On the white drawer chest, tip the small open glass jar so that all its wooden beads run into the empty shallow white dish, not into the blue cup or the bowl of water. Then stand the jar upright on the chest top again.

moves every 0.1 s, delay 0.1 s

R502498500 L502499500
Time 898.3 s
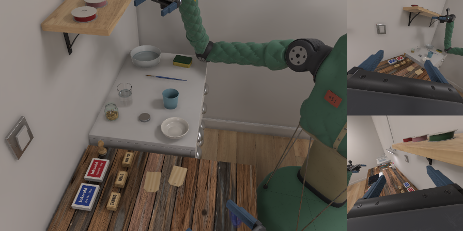C542 R471612512444507418417496556110e539714613 L513648336437507577577513562110e637726328

Re503496505
Re507490513
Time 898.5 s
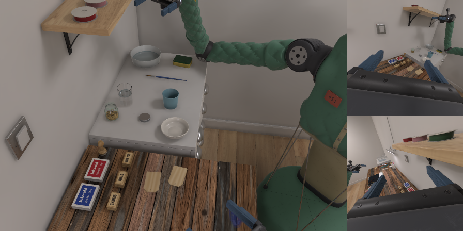C542 R471612512444507418417496556110e539714614 L513648336437507577577513562110e638726328

Re510486518
Re511484519
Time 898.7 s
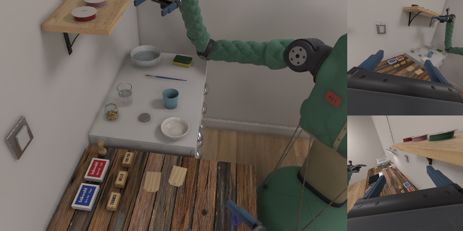C542 R471612512444507418417496556110e541711617 L513648336437507577577513562110e638726327

R502498500e511484518 L501498500
Re511484517 L501498500
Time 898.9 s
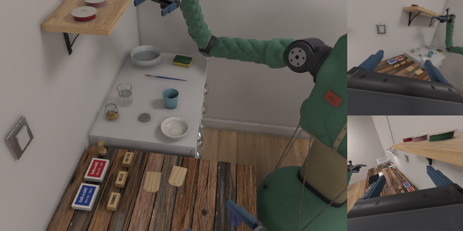C542 R472612512444507418417496556110e543708621 L513648336437507577577513562110e638726327

Re510484516
Re510484515
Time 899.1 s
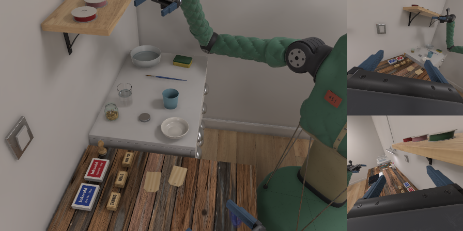C542 R471612512444507418417496556110e546705624 L513648336437507577577513562110e637726327

Re509485513
Re509484513
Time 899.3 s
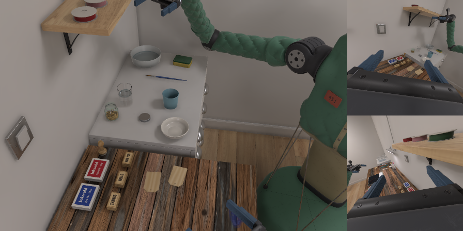C542 R471612512444507418417496556110e548703627 L513648336437507577577513562110e637726328

Re508485512
Re507485510
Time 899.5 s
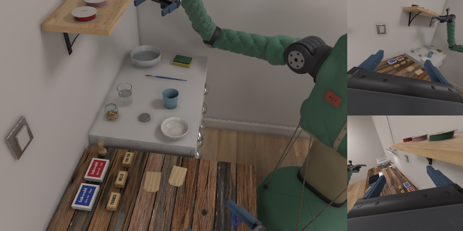C542 R472612512444507418417496556110e549700629 L513648336437507577577513562110e637726328

Re507485510
Re507485510
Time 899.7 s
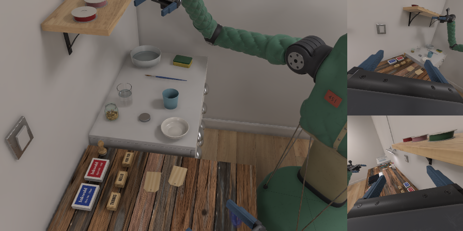C542 R471612512444507418417496556110e551698631 L513648336437507577577513562110e637726328

Re506486508
Re506486508
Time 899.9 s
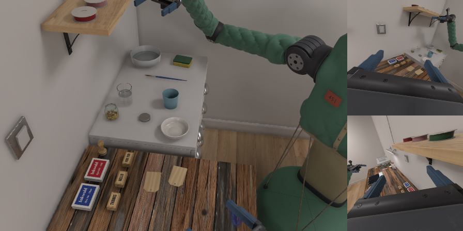C542 R471613512444507418417496556110e553696633 L513648336437507577577513562110e637726328

Re505486507
Re505488507
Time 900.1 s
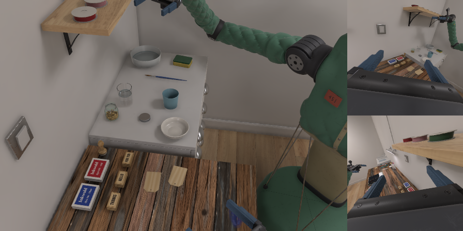C542 R472612512444507418417496556110e554693635 L513648336437507577577513562110e637726328

Re504488505
hold
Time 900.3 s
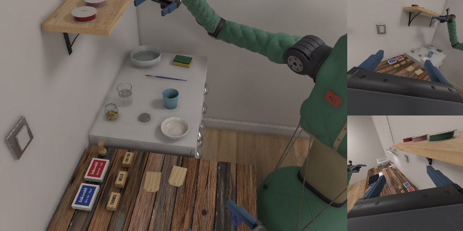C542 R471612512444507418417496556110e555692636 L513648336437507577577513562110e637726328

hold
hold
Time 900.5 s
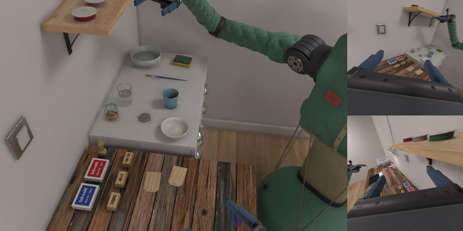C542 R472612512444507418417496556110e555691636 L513648336437507577577513562110e637726328

hold
hold
R498510498500503500480
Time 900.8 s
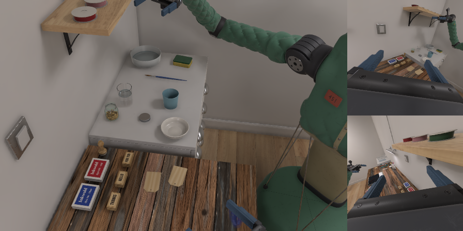C542 R471612512444507418417496556110e555691636 L513648336437507577577513562110e637726328

R494524496500506499500
R490537495501509497500e507505504
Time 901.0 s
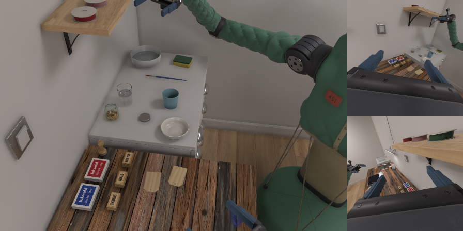C542 R470616512441507419419496559104e556693636 L513648336437507577577513562110e637726328

R488542494501512496500
R486548493501515495500
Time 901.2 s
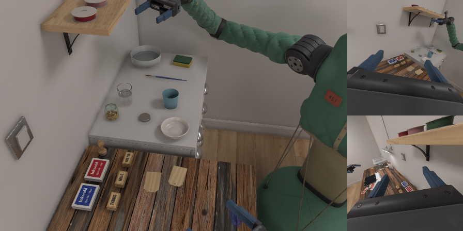C542 R468624511436509424423498564090e558695637 L513648336437507577577513562110e637726327

R486550492501516495500
R486552493502517495500
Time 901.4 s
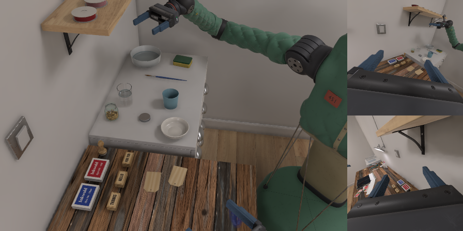C542 R464634509428512431431500572090e559696637 L513648336437507577577513562110e637726327

R485554493502519495500e495492499
R486551494502519495500e491484498
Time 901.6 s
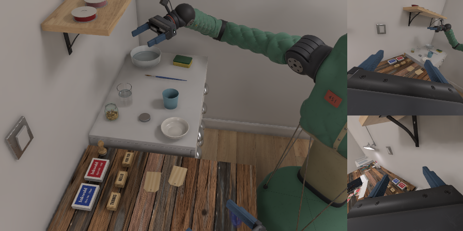C542 R461646508421516441440501580090e558696637 L513648336437507577577513562110e637726327

R487549494501519494500e487477497
R488547495501519494500e482469494
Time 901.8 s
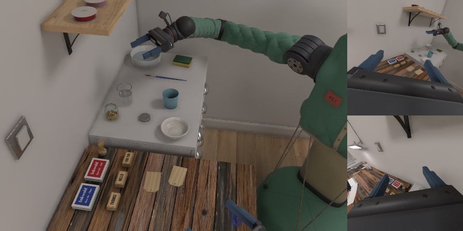C542 R458657506414520453452502588090e556693637 L513648336437507577577513562110e637726328

R488547495502518494500e478458492
R488548496502519494500e473443489
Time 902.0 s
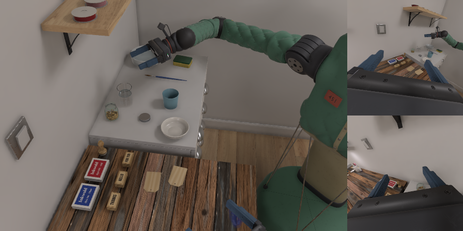C542 R455667505410524464464504593090e553687635 L513648336437507577577513562110e637726328

R488547496502519494500
R489545496502518494500
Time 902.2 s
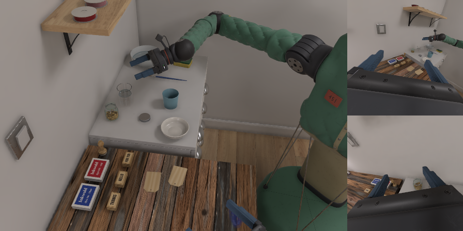C542 R452678504407528477477504597090e547674633 L513648336437507577577513562110e637726328

R489543497501518495500
R489545498501518494500
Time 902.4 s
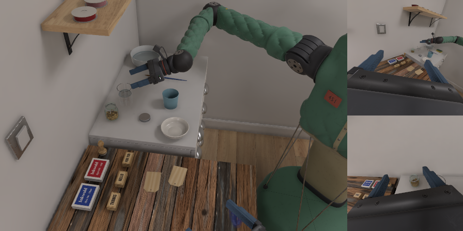C542 R449688503406532489490503599090e541659627 L513648336437507577577513562110e637726327

R489549498502518494500
R489547499502517494500
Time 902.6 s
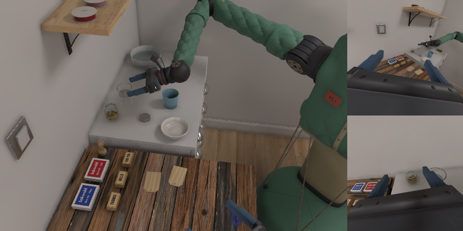C542 R446698503406535502503503600090e533644617 L513648336437507577577513562110e637726327

R489546500501516495500
R491539501501513495500
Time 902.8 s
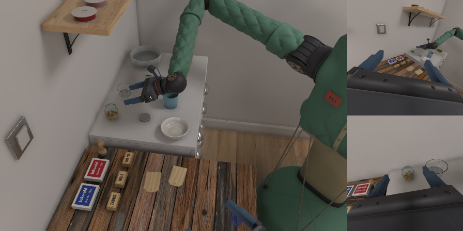C542 R444708503409538513515501599090e526637606 L513648336437507577577513562110e637726327

R493530502501510496500
R496517502500507497500e483489469
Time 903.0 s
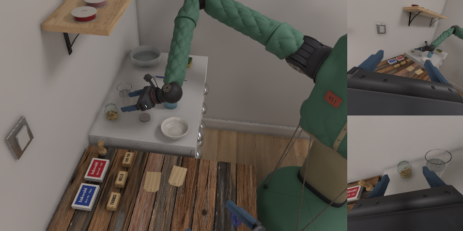C542 R442716503411541521523500597090e521635599 L513648335437507577577513562110e637726327

R500505501500503499500
R502498500
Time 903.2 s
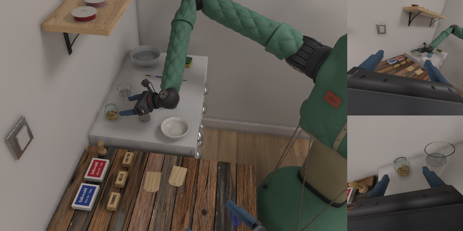C542 R440719503413542525528500596090e520633596 L513648336437507577577513562110e637726327

hold
hold
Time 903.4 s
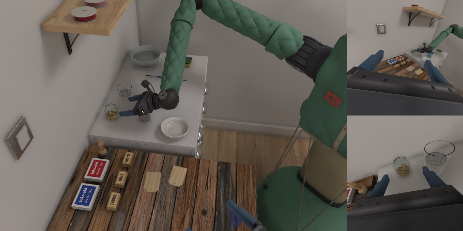C542 R441719503413542525528500596090e520633596 L514648336437507577577513562110e638726327

hold
R501497500
R502496501 L502499500
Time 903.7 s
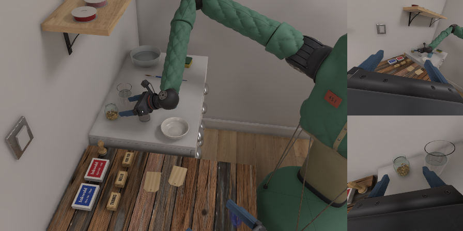C542 R441720503413542525527500596090e520633596 L513648336437507577577513562110e637726327

hold
R502497501
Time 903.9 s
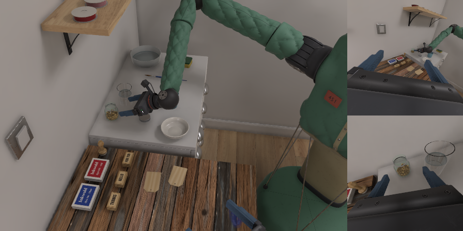C542 R441719504413542525527500596090e520633596 L513648336437507577577513562110e638726327

hold
hold
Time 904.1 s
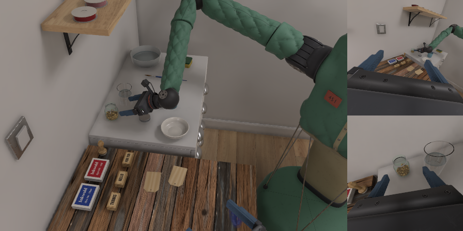C542 R441719504413542525527500596090e520633596 L513648336437507577577513562110e638726327

R495500496e492487481
R488503494e488480469
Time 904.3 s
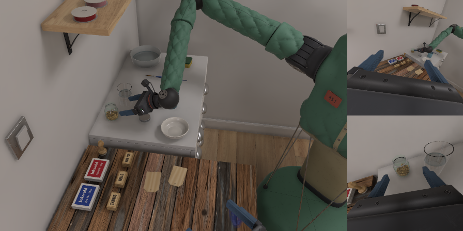C542 R440719503413542525527500596090e520632595 L513648336437507577577513562110e638726327

R481507496e487486469
R477512502
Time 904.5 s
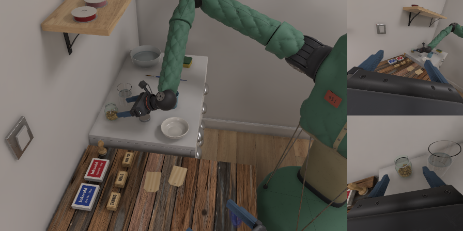C542 R436721502413542525527500596090e518628590 L513648335437507577577513562110e638726328

R474513506e490500481
R474512507e489491472
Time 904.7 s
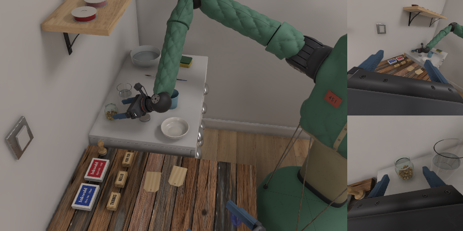C542 R430724503413542525528500596090e517629587 L513648336437507577577513562110e637726327

R477510507e490491473 L502498500
R481508505e491499481
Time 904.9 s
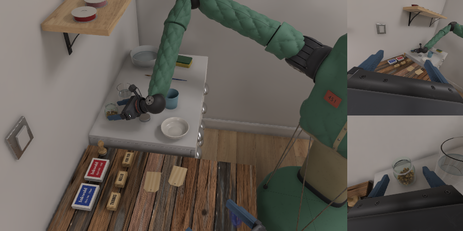C542 R425727505413542525527500596090e515626583 L513648336437507577577513562110e638726327

R485507505e492506487
R487505504499500500460e492506488
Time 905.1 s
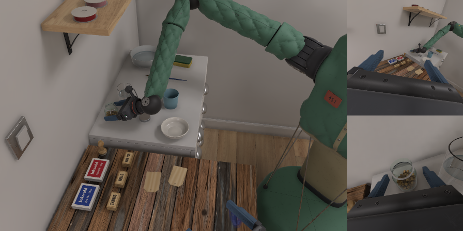C542 R421729506413542525527500596090e514627582 L513648335437507577577513562110e638726327

R492503504500500500460
R494501502500500500460
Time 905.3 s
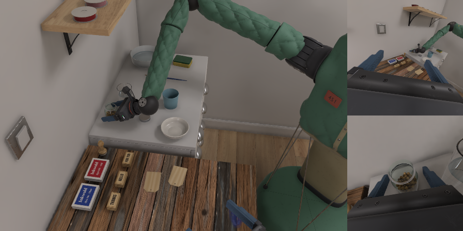C542 R419730506413542525528500596074e514627581 L513648336437507577577513562110e638726328

R498500501500500500460
R500499501500500500460
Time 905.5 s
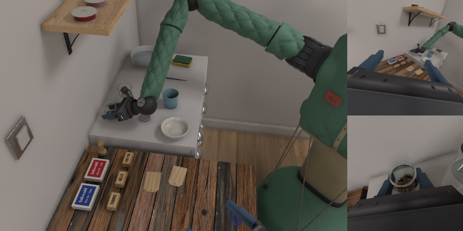C542 R418731506413542525528500596058e514628581 L513648336437507577577513562110e638726328

R501499501500500500490
R501499501500500500490
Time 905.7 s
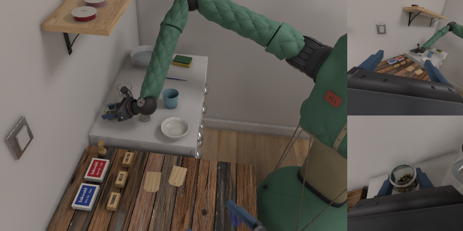C542 R418731506413542525527500596058e514628581 L513648336437507577577513562110e638726328

R501499501500500500490
hold
hold
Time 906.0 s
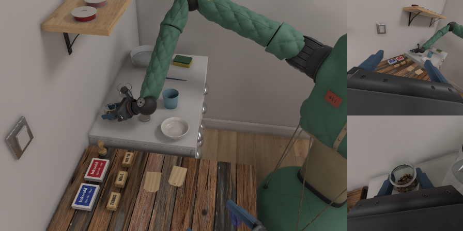C542 R418731507413542525527500596058e514628581 L513648336437507577577513562110e638726328

hold
R504491500
R509482498499499499500
R519477495497497496500
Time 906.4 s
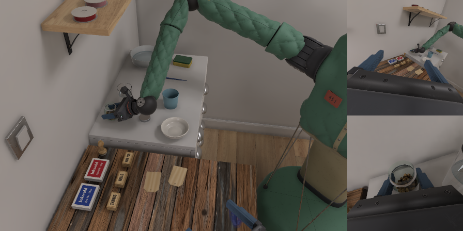C542 R419729506413543525527500596058e515627583 L513648336437507577577513562110e637726328

R530478492495494492500
R540481488494492489500
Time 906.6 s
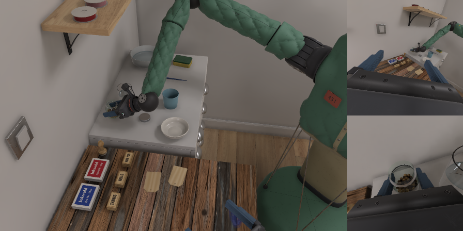C542 R423725505414547521525501597058e518625589 L513648336437507577577513562110e638726327

R548485485494490487500
R553490484495489487500e516499524
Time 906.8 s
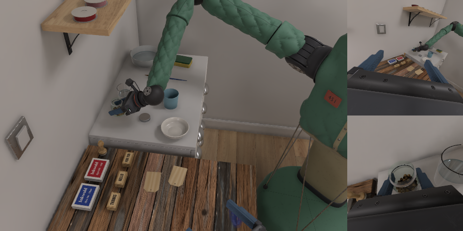C542 R432721502417555513519504598058e523625597 L514648336437507577577513562110e638726327

R555493484495488486500e515501521
R557494483495489486500e514502520
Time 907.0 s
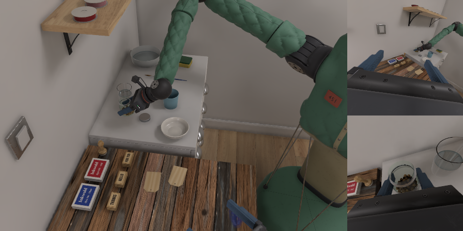C542 R443720499422562505511506599058e527626603 L513648336437507577577513562110e638726327

R557495484496489486500e511503515
R558497484496489486500e510501513
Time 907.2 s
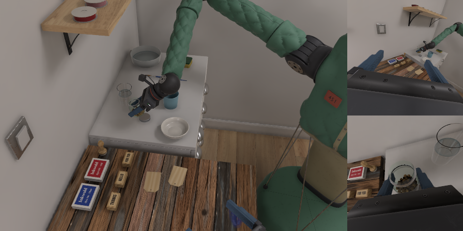C542 R454719496428570496504509600058e531627608 L513648336437507577577513562110e637726328

R558498484497489486500e507500508 L502498499
R559499484497489485500e506499506
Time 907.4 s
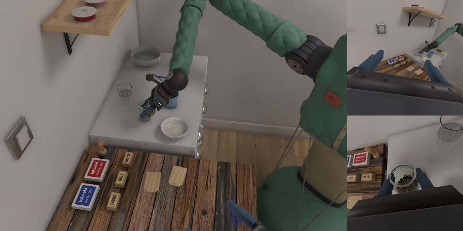C542 R466719492436576489497511599058e533628612 L513648336437507577577513562110e637726327

R560500484498490484500e503497502
R558501485499491484500e500494498
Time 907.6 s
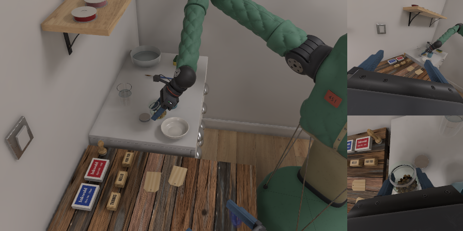C542 R478719489445582483491514599058e535629614 L513648335437507577577513562110e637726327

R558501485499490483500e499491495
R554502487499491482500
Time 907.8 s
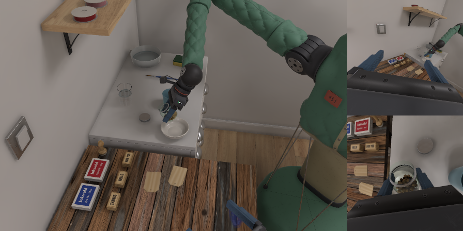C542 R490719486456587480486516598058e536628614 L513648335437507577577513562110e637726327

R549502489500492481500
R541503491500494481500
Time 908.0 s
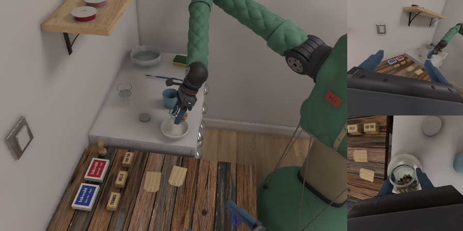C542 R500720483468592477482519597058e536626614 L513648335437507577577513562110e637726327

R532502493500495482500
R523501496501497483500
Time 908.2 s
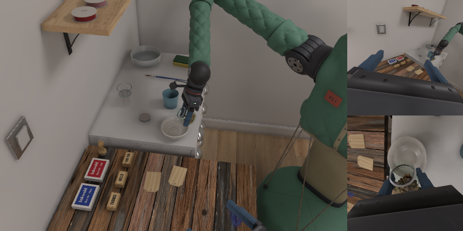C542 R508721481482595476481521596058e535625613 L513648335437507577577513562110e637726328

R514501498501498486500
hold
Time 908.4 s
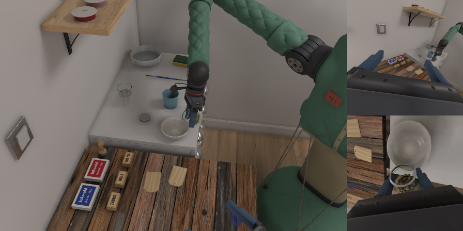C542 R512722481493597476481522596058e534625611 L513648335437507577577513562110e637726328

R502498500500500497500
hold
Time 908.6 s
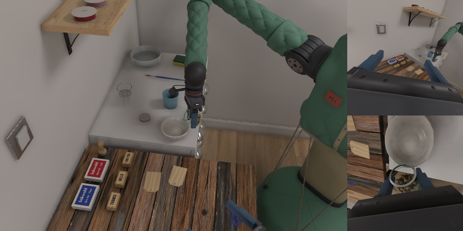C542 R513722480497597476481523596058e534625611 L513648335437507577577513562110e637726327

L502498500
hold
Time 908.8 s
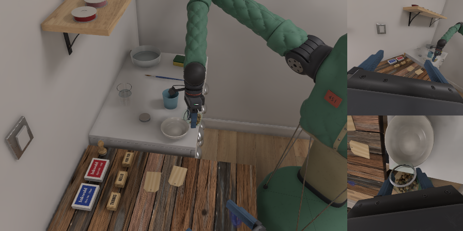C542 R513722481498597476482523596058e534625611 L513648336437507577577513562110e637726327

hold
R501499500
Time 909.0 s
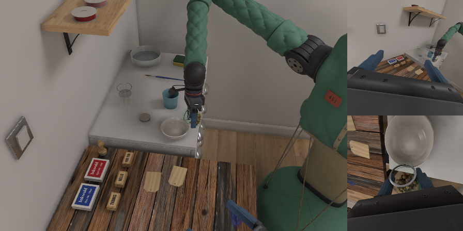C542 R513722480498597476482523596058e534625611 L513648335437507577577513562110e637726327

hold
R502499500
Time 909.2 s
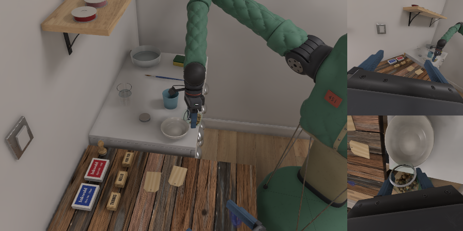C542 R513722480498597476482523596058e534625611 L513648335437507577577513562110e637726328

hold
hold
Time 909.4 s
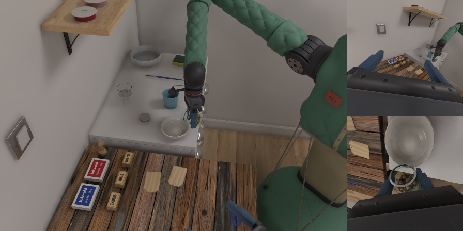C542 R513722480498597476482523596058e534625611 L513648336437507577577513562110e637726328

hold
R502499501500500495500
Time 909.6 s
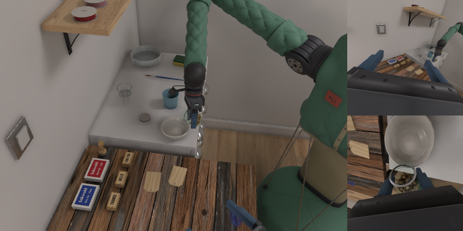C542 R513722480498597476482523596058e534625611 L513648336437507577577513562110e637726328

R503499501501500490500
R503499501501500485500
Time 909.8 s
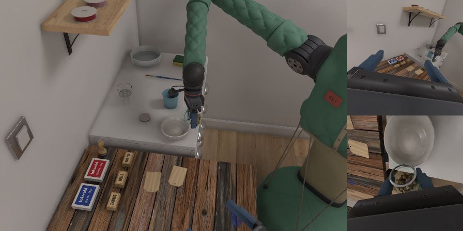C542 R513723481504597477483524596058e533626610 L513648336437507577577513562110e637726327

R503498500501500483500
R503497501501500481500
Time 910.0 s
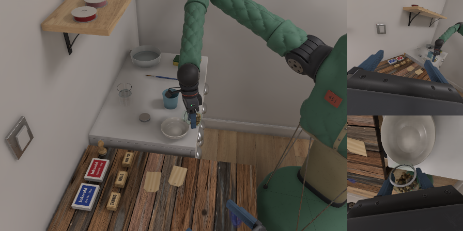C542 R514723481516596478486525596058e532626609 L513648336437507577577513562110e637726328

R502496500501500481500
R502496500501500480500
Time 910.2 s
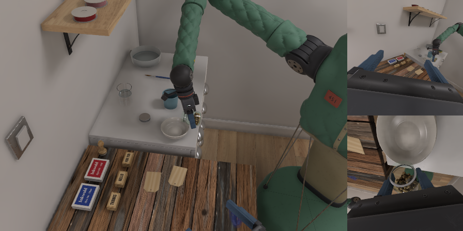C542 R514722481529593478490526596058e530627607 L513648336437507577577513562110e637726327

R501497500501500481500
R500497501501500481500
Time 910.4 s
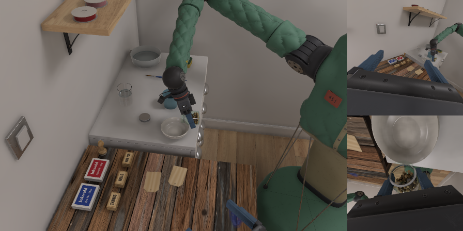C542 R514722481542588479494526596058e528628605 L513648336437507577577513562110e637726327

R500497500501500481500
R500498500501500481500
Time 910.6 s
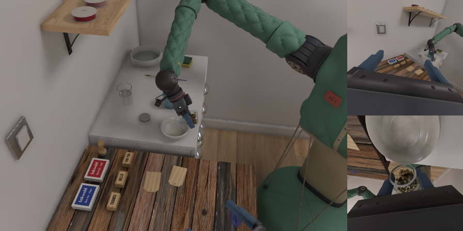C542 R513722481554582480497526597058e526629602 L513648336437507577577513562110e637726327

R499498500501500482500
R499497500501500484500e484506478
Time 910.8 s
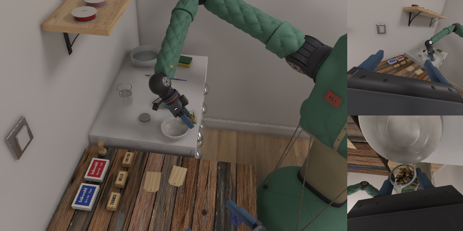C542 R513722481564574480500525597058e523630599 L513648336437507577577513562110e637726327

R499496500501500486500
R499495500501500487500
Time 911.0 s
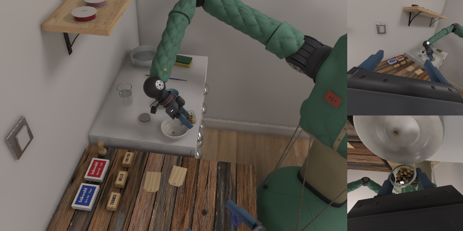C542 R512721481571567481503524597058e521631597 L513648336437507577577513562110e637726327

R498494500501500488500
R498493500501500488500
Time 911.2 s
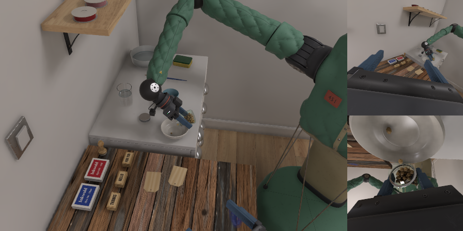C542 R512721480577561481505523597058e519632594 L513648336437507577577513562110e638726327

R499493500501500488500
R498494500501500488500
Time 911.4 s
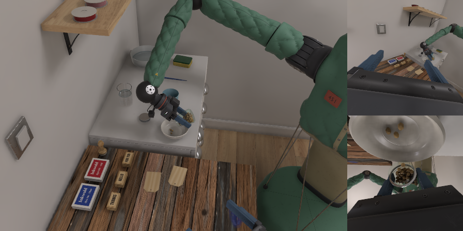C542 R511719480582554482507522597058e518632592 L513648335437507577577513562110e638726327

R498494500501500488500
R498494500501500488500e488500477
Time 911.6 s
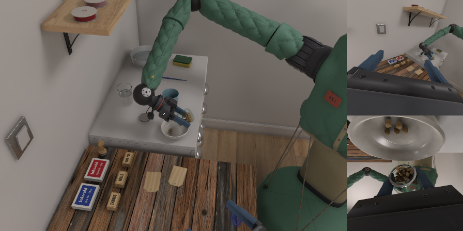C542 R511719480587547482509521597058e516633590 L513648336437507577577513562110e638726327

R497493500500500488500e488494473
R497493500500500489500e488496473
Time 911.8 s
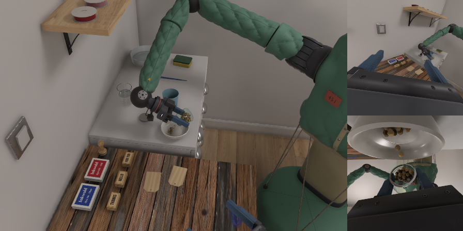C542 R510718480590539482511520597058e515632586 L513648336437507577577513562110e638726327

R497493500501500489500e488502476
R498492500501500488500e489500476
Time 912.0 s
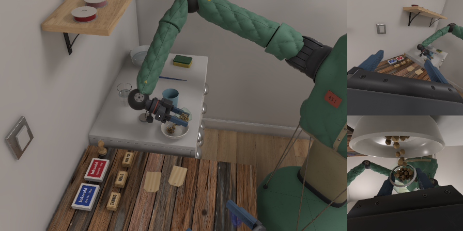C542 R509717480593532482512518598058e514631583 L513648335437507577577513562110e638726327

R497490500501500488500e489494471
R497488500501500488500e489496472
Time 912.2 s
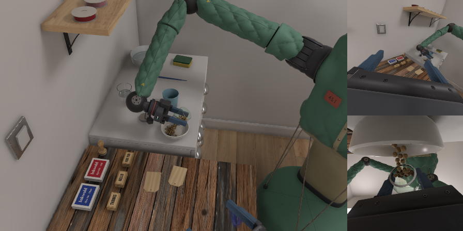C542 R508715480596523482514517598058e512630579 L513648336437507577577513562110e638726327

R496487499501500488500
R497487500500500489500
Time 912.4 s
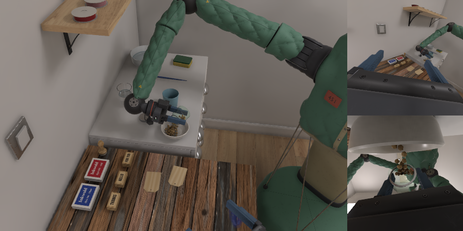C542 R507713480597515482515514598058e511630576 L513648335437507577577513562110e638726327

R497488500500500491500
R499491500
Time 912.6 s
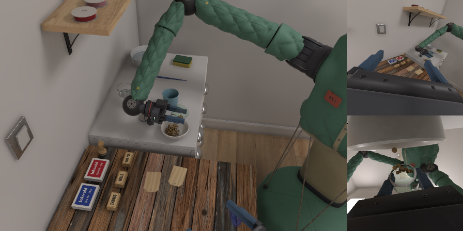C542 R506711480598508482516513598058e510630575 L513648336437507577577513562110e638726327

R501495500
hold
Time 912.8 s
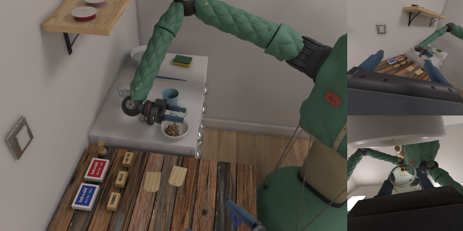C542 R506710480598507482517513598058e510630575 L513648336437507577577513562110e638726327

hold
hold
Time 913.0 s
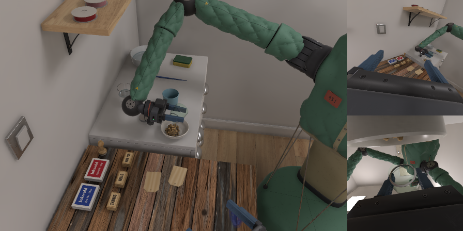C542 R506710480598507482517513598058e510630575 L513648335437507577577513562110e638726327

hold
hold
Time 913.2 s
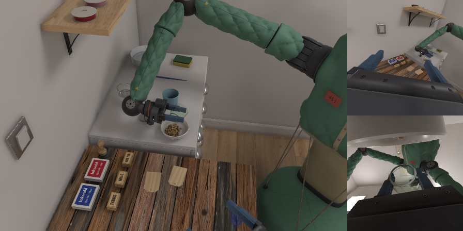C542 R506710480598507482517513598058e510630575 L513648335437507577577513562110e638726327

R502498499
hold
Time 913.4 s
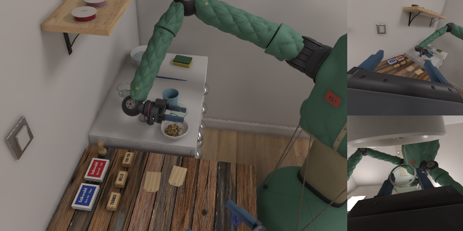C542 R506710480598507482517513598058e510630575 L513648336437507577577513562110e638726327

hold
hold
R501498500500500505500
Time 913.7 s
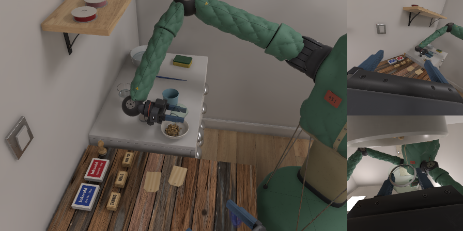C542 R506710480598507482517513598058e510630575 L513648336437507577577513562110e638726327

R501499500500501510500
R501499500499502514500
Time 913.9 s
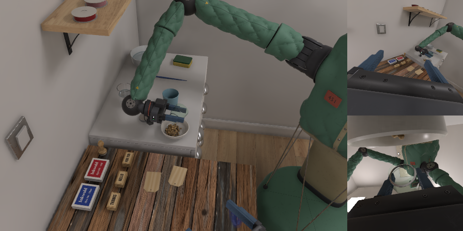C542 R506710480597514482516514598058e511629577 L513648336437507577577513562110e638726327

R500500500499502516500
R499501500500503518500
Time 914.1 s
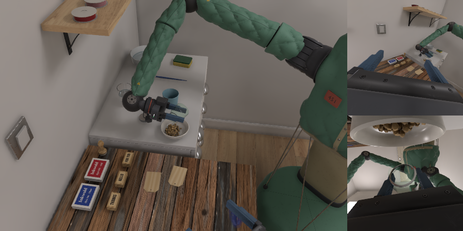C542 R506710480595524480516517597058e513627579 L513648336437507577577513562110e638726327

R498502500500503519500 L501499500
R496502500500504519500
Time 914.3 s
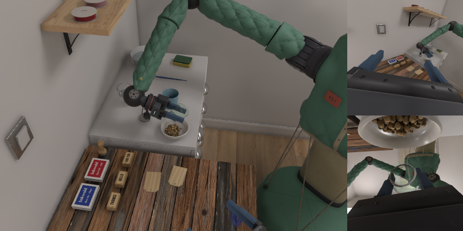C542 R505711480591536478516519597058e516624583 L513648336437507577577513562110e638726327

R495501500500504520500
R493502501500504520500
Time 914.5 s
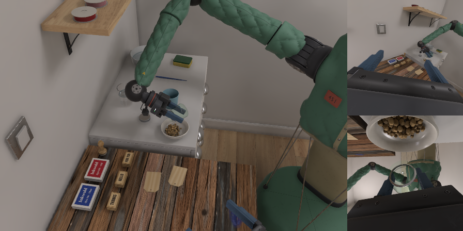C542 R504712480584548475516521596058e518622586 L513648336437507577577513562110e638726328

R492502502501504520500
R490503502501504520500e508491507
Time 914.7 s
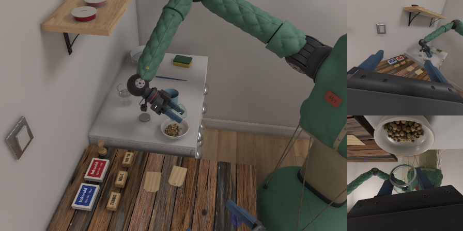C542 R502713480576560473515523596058e521619589 L513648336437507577577513562110e638726328

R489502502502504520500e508491506
R487503503502505520500e508489504
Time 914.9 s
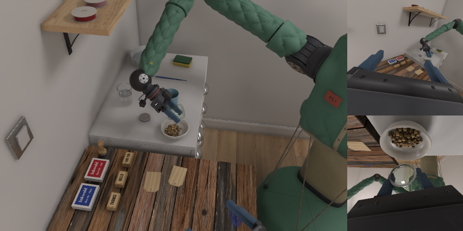C542 R499714481565570472515525596058e524617593 L513648336437507577577513562110e637726327

R485502503502505520500
R484502504502505520500
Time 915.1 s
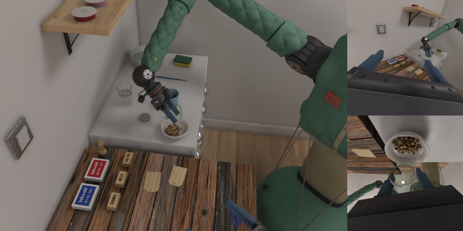C542 R496715481554579471515525596058e527614595 L513648336437507577577513562110e637726327

R482502505503505519500
R480503506503505519500
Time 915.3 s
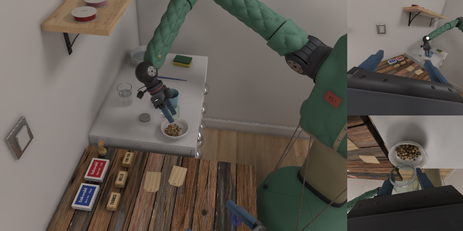C542 R492716482541586470515526595058e529611596 L513648336437507577577513562110e637726327

R479502506503505519500
R477503507504505520500
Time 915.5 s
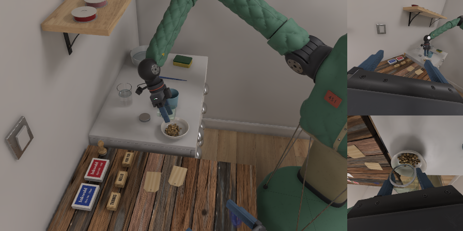C542 R487717483529591471515526595058e531607595 L513648336437507577577513562110e637726327

R476502507504506520500
R474502508505506520500
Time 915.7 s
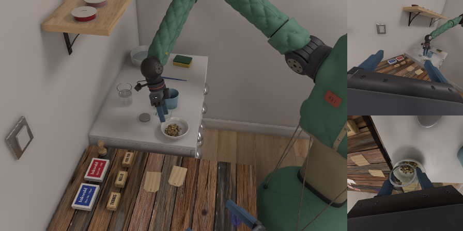C542 R482718485514595472515525596058e533600593 L513648336437507577577513562110e637726327

R474502509505505519500
R472501509506505519500
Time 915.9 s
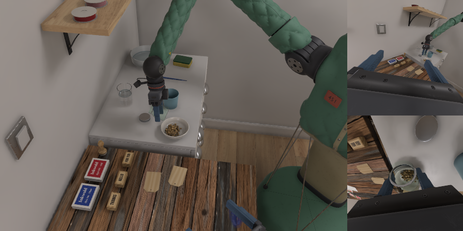C542 R476719486500597476515524596058e535593588 L513648336437507577577513562110e637726327

R472502509506506519500e499473461
R472502510506506519500e495482465
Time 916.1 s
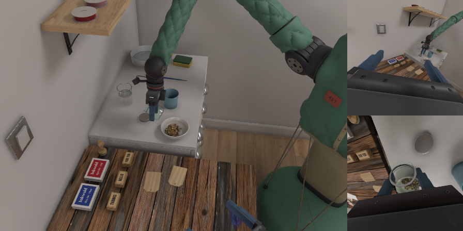C542 R470719488486597480516522596058e537586581 L513648336437507577577513562110e637726328

R471503511506505519500e492489468
R470502511507505519500e490494468
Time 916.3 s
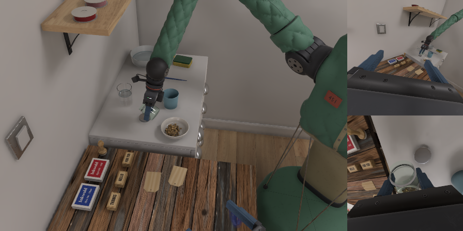C542 R464720491473595484517521596058e537583576 L513648336437507577577513562110e637726328

R469503511507505519500e486504477
R469502511508505518500e481518492
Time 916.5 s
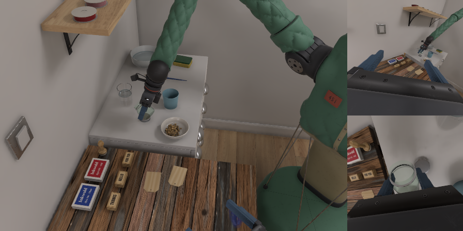C542 R457721493460591490517518597058e535583572 L513648336437507577577513562110e637726328

R470502511508505518500e477532508
R469502512508506519500e475543516
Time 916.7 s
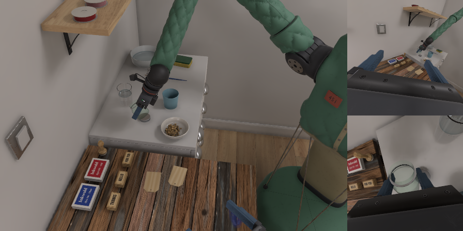C542 R451722495450586497518514597058e532588574 L513648335437507577577513562110e637726328

R470502512507506519500e476539507
R470501512508505519500
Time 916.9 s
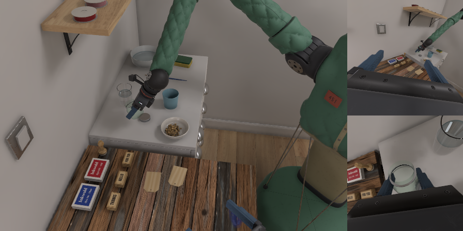C542 R444723497439579503521512597058e528595578 L513648336437507577577513562110e637726327

R472501510509504519500
R472501510510504518500
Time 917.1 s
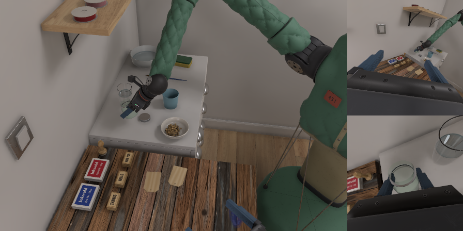C542 R438723499429570509522509597058e525598575 L513648336437507577577513562110e637726327

R473502511509505517500e477517469
R476502510508504516500e479516469
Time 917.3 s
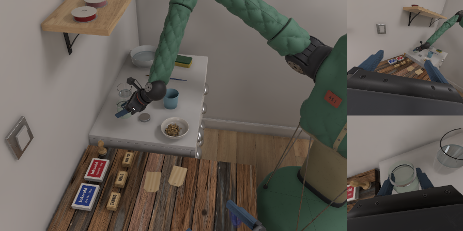C542 R432724501422561516524505597058e522601571 L513648335437507577577513562110e637726327

R478503509508503515500e480517470
R479505509507503512500e481518473
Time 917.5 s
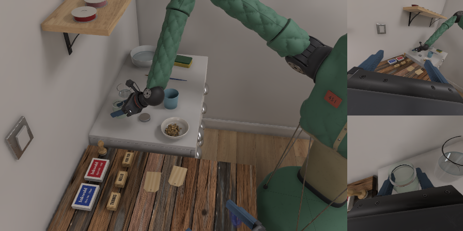C542 R427725503417551521525503597058e519603566 L513648336437507577577513562110e637726327

R479506508505502509500e482518475
R482508507503501506500
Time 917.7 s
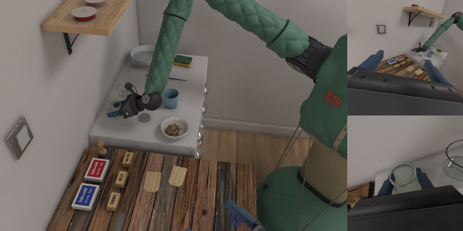C542 R422727505414545524527501596058e516606563 L513648336437507577577513562110e637726327

R488508505
R494507504
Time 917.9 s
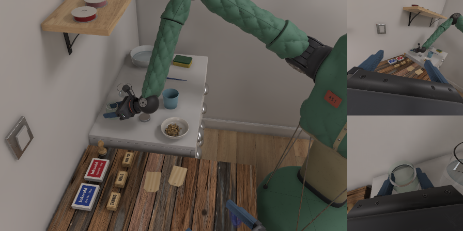C542 R419729506413543525527500596058e514609561 L513648336437507577577513562110e638726327

R497505502
hold
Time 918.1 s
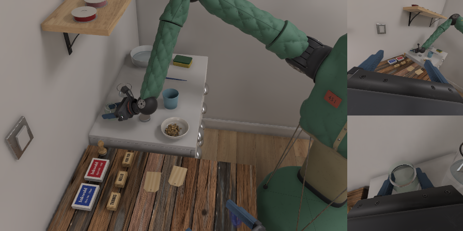C542 R418731506413542525527500596058e514610561 L513648336437507577577513562110e638726327

R501500500
hold
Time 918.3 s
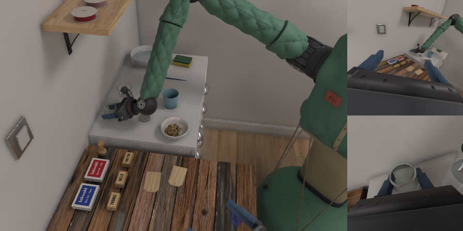C542 R418731506413542525527500596058e513610561 L513648336437507577577513562110e638726327

hold
R501498500500500500500
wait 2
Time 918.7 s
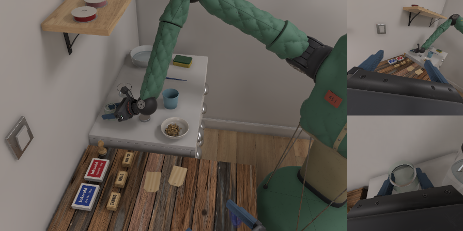C542 R418731506413542525527500596058e513610561 L513648336437507577577513562110e637726328

hold
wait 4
R502497500500500500532
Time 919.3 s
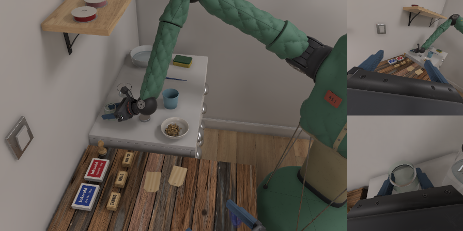C542 R418731506413542525527500596058e513610561 L513648336437507577577513562110e637726327

hold
R501498500
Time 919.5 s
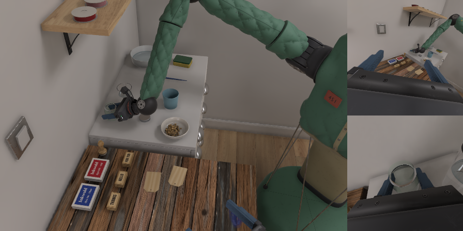C542 R418731506413542525527500596079e514610561 L513648336437507577577513562110e637726327

R501498500
hold
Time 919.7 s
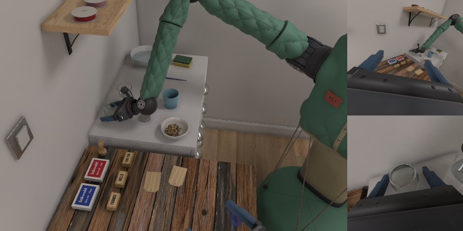C542 R418731506413542525527500596090e513610561 L513648336437507577577513562110e638726327

R506495499
R514491497
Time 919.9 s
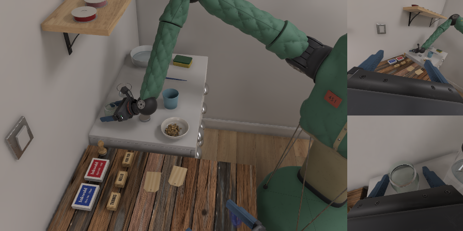C542 R419730506413542525527500596090e514610562 L513648336437507577577513562110e638726327

R522485494
R528479492e505488496
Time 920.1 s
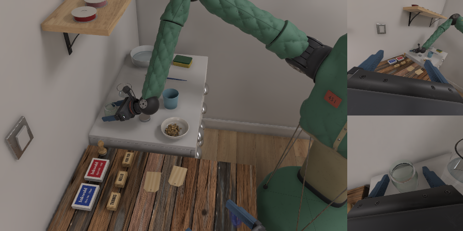C542 R423728505413542525527500596090e515608563 L513648336437507577577513562110e638726327

R532472491e508486501
R534466491e509495518
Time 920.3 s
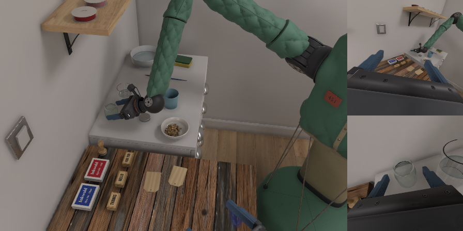C542 R429723503413542524527500596090e518604564 L513648336437507577577513562110e638726327

R533463491e510495521
R530463492e511489511
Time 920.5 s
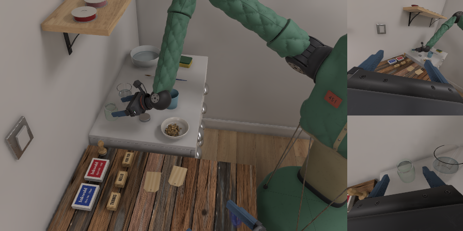C542 R436716501413543524527500596090e521602571 L513648336437507577577513562110e637726327

R525465493e510484500
R520470494e508485498
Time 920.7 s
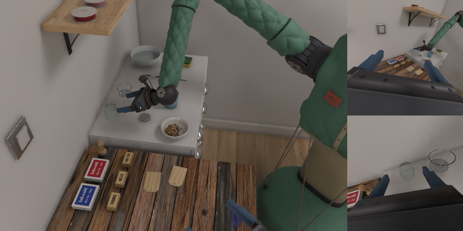C542 R442708500413542524527500596090e524598573 L513648336437507577577513562110e637726327

R513479497
R506490499
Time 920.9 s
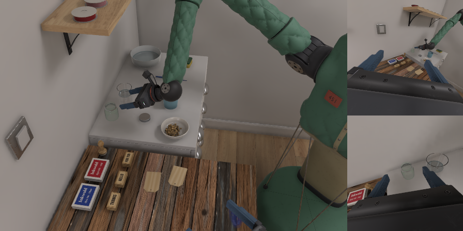C542 R445704499413542524527500596090e526595574 L513648335437507577577513562110e637726328

hold
hold
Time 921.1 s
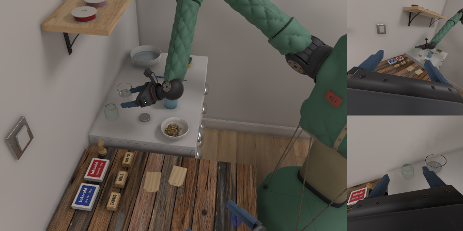C542 R445704499413543525527500596090e527595574 L513648336437507577577513562110e637726328

hold
hold
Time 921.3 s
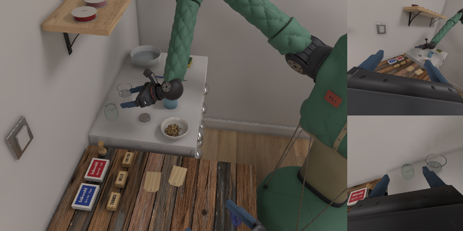C542 R445704499413543525527500596090e527595574 L513648336437507577577513562110e637726328

R502498500
hold
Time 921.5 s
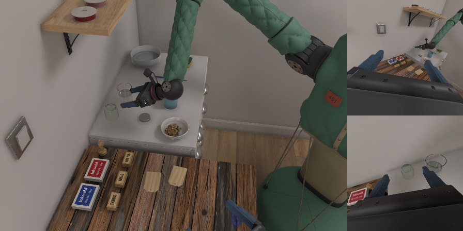C542 R445704499413542525527500596090e527595574 L513648336437507577577513562110e637726328

hold
hold
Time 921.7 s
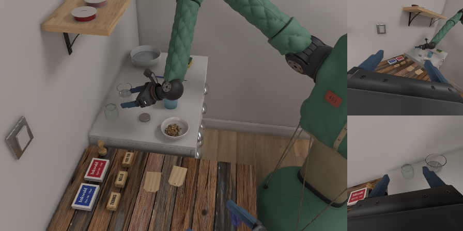C542 R445704499413542525527500596090e527595574 L513648336437507577577513562110e638726328

hold
hold
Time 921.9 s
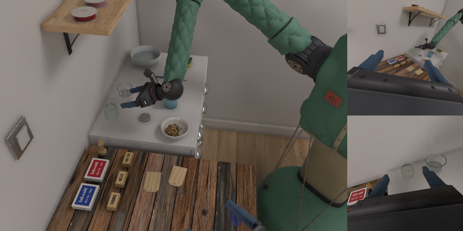C542 R445704499413542525527500596090e526595574 L513648336437507577577513562110e638726328

hold
hold
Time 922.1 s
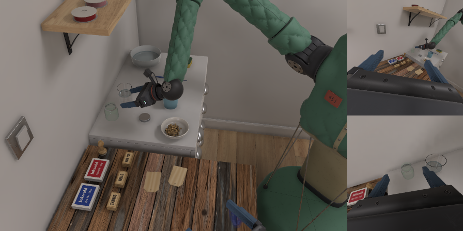C542 R445704499413542525527500596090e526595574 L513648336437507577577513562110e638726328

hold
hold
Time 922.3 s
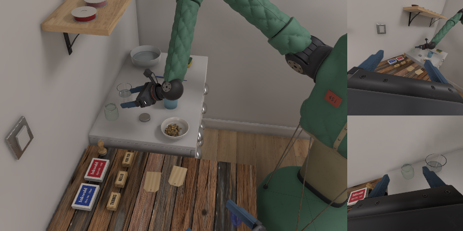C542 R445704499413542525527500596090e526595574 L513648336437507577577513562110e638726328

done
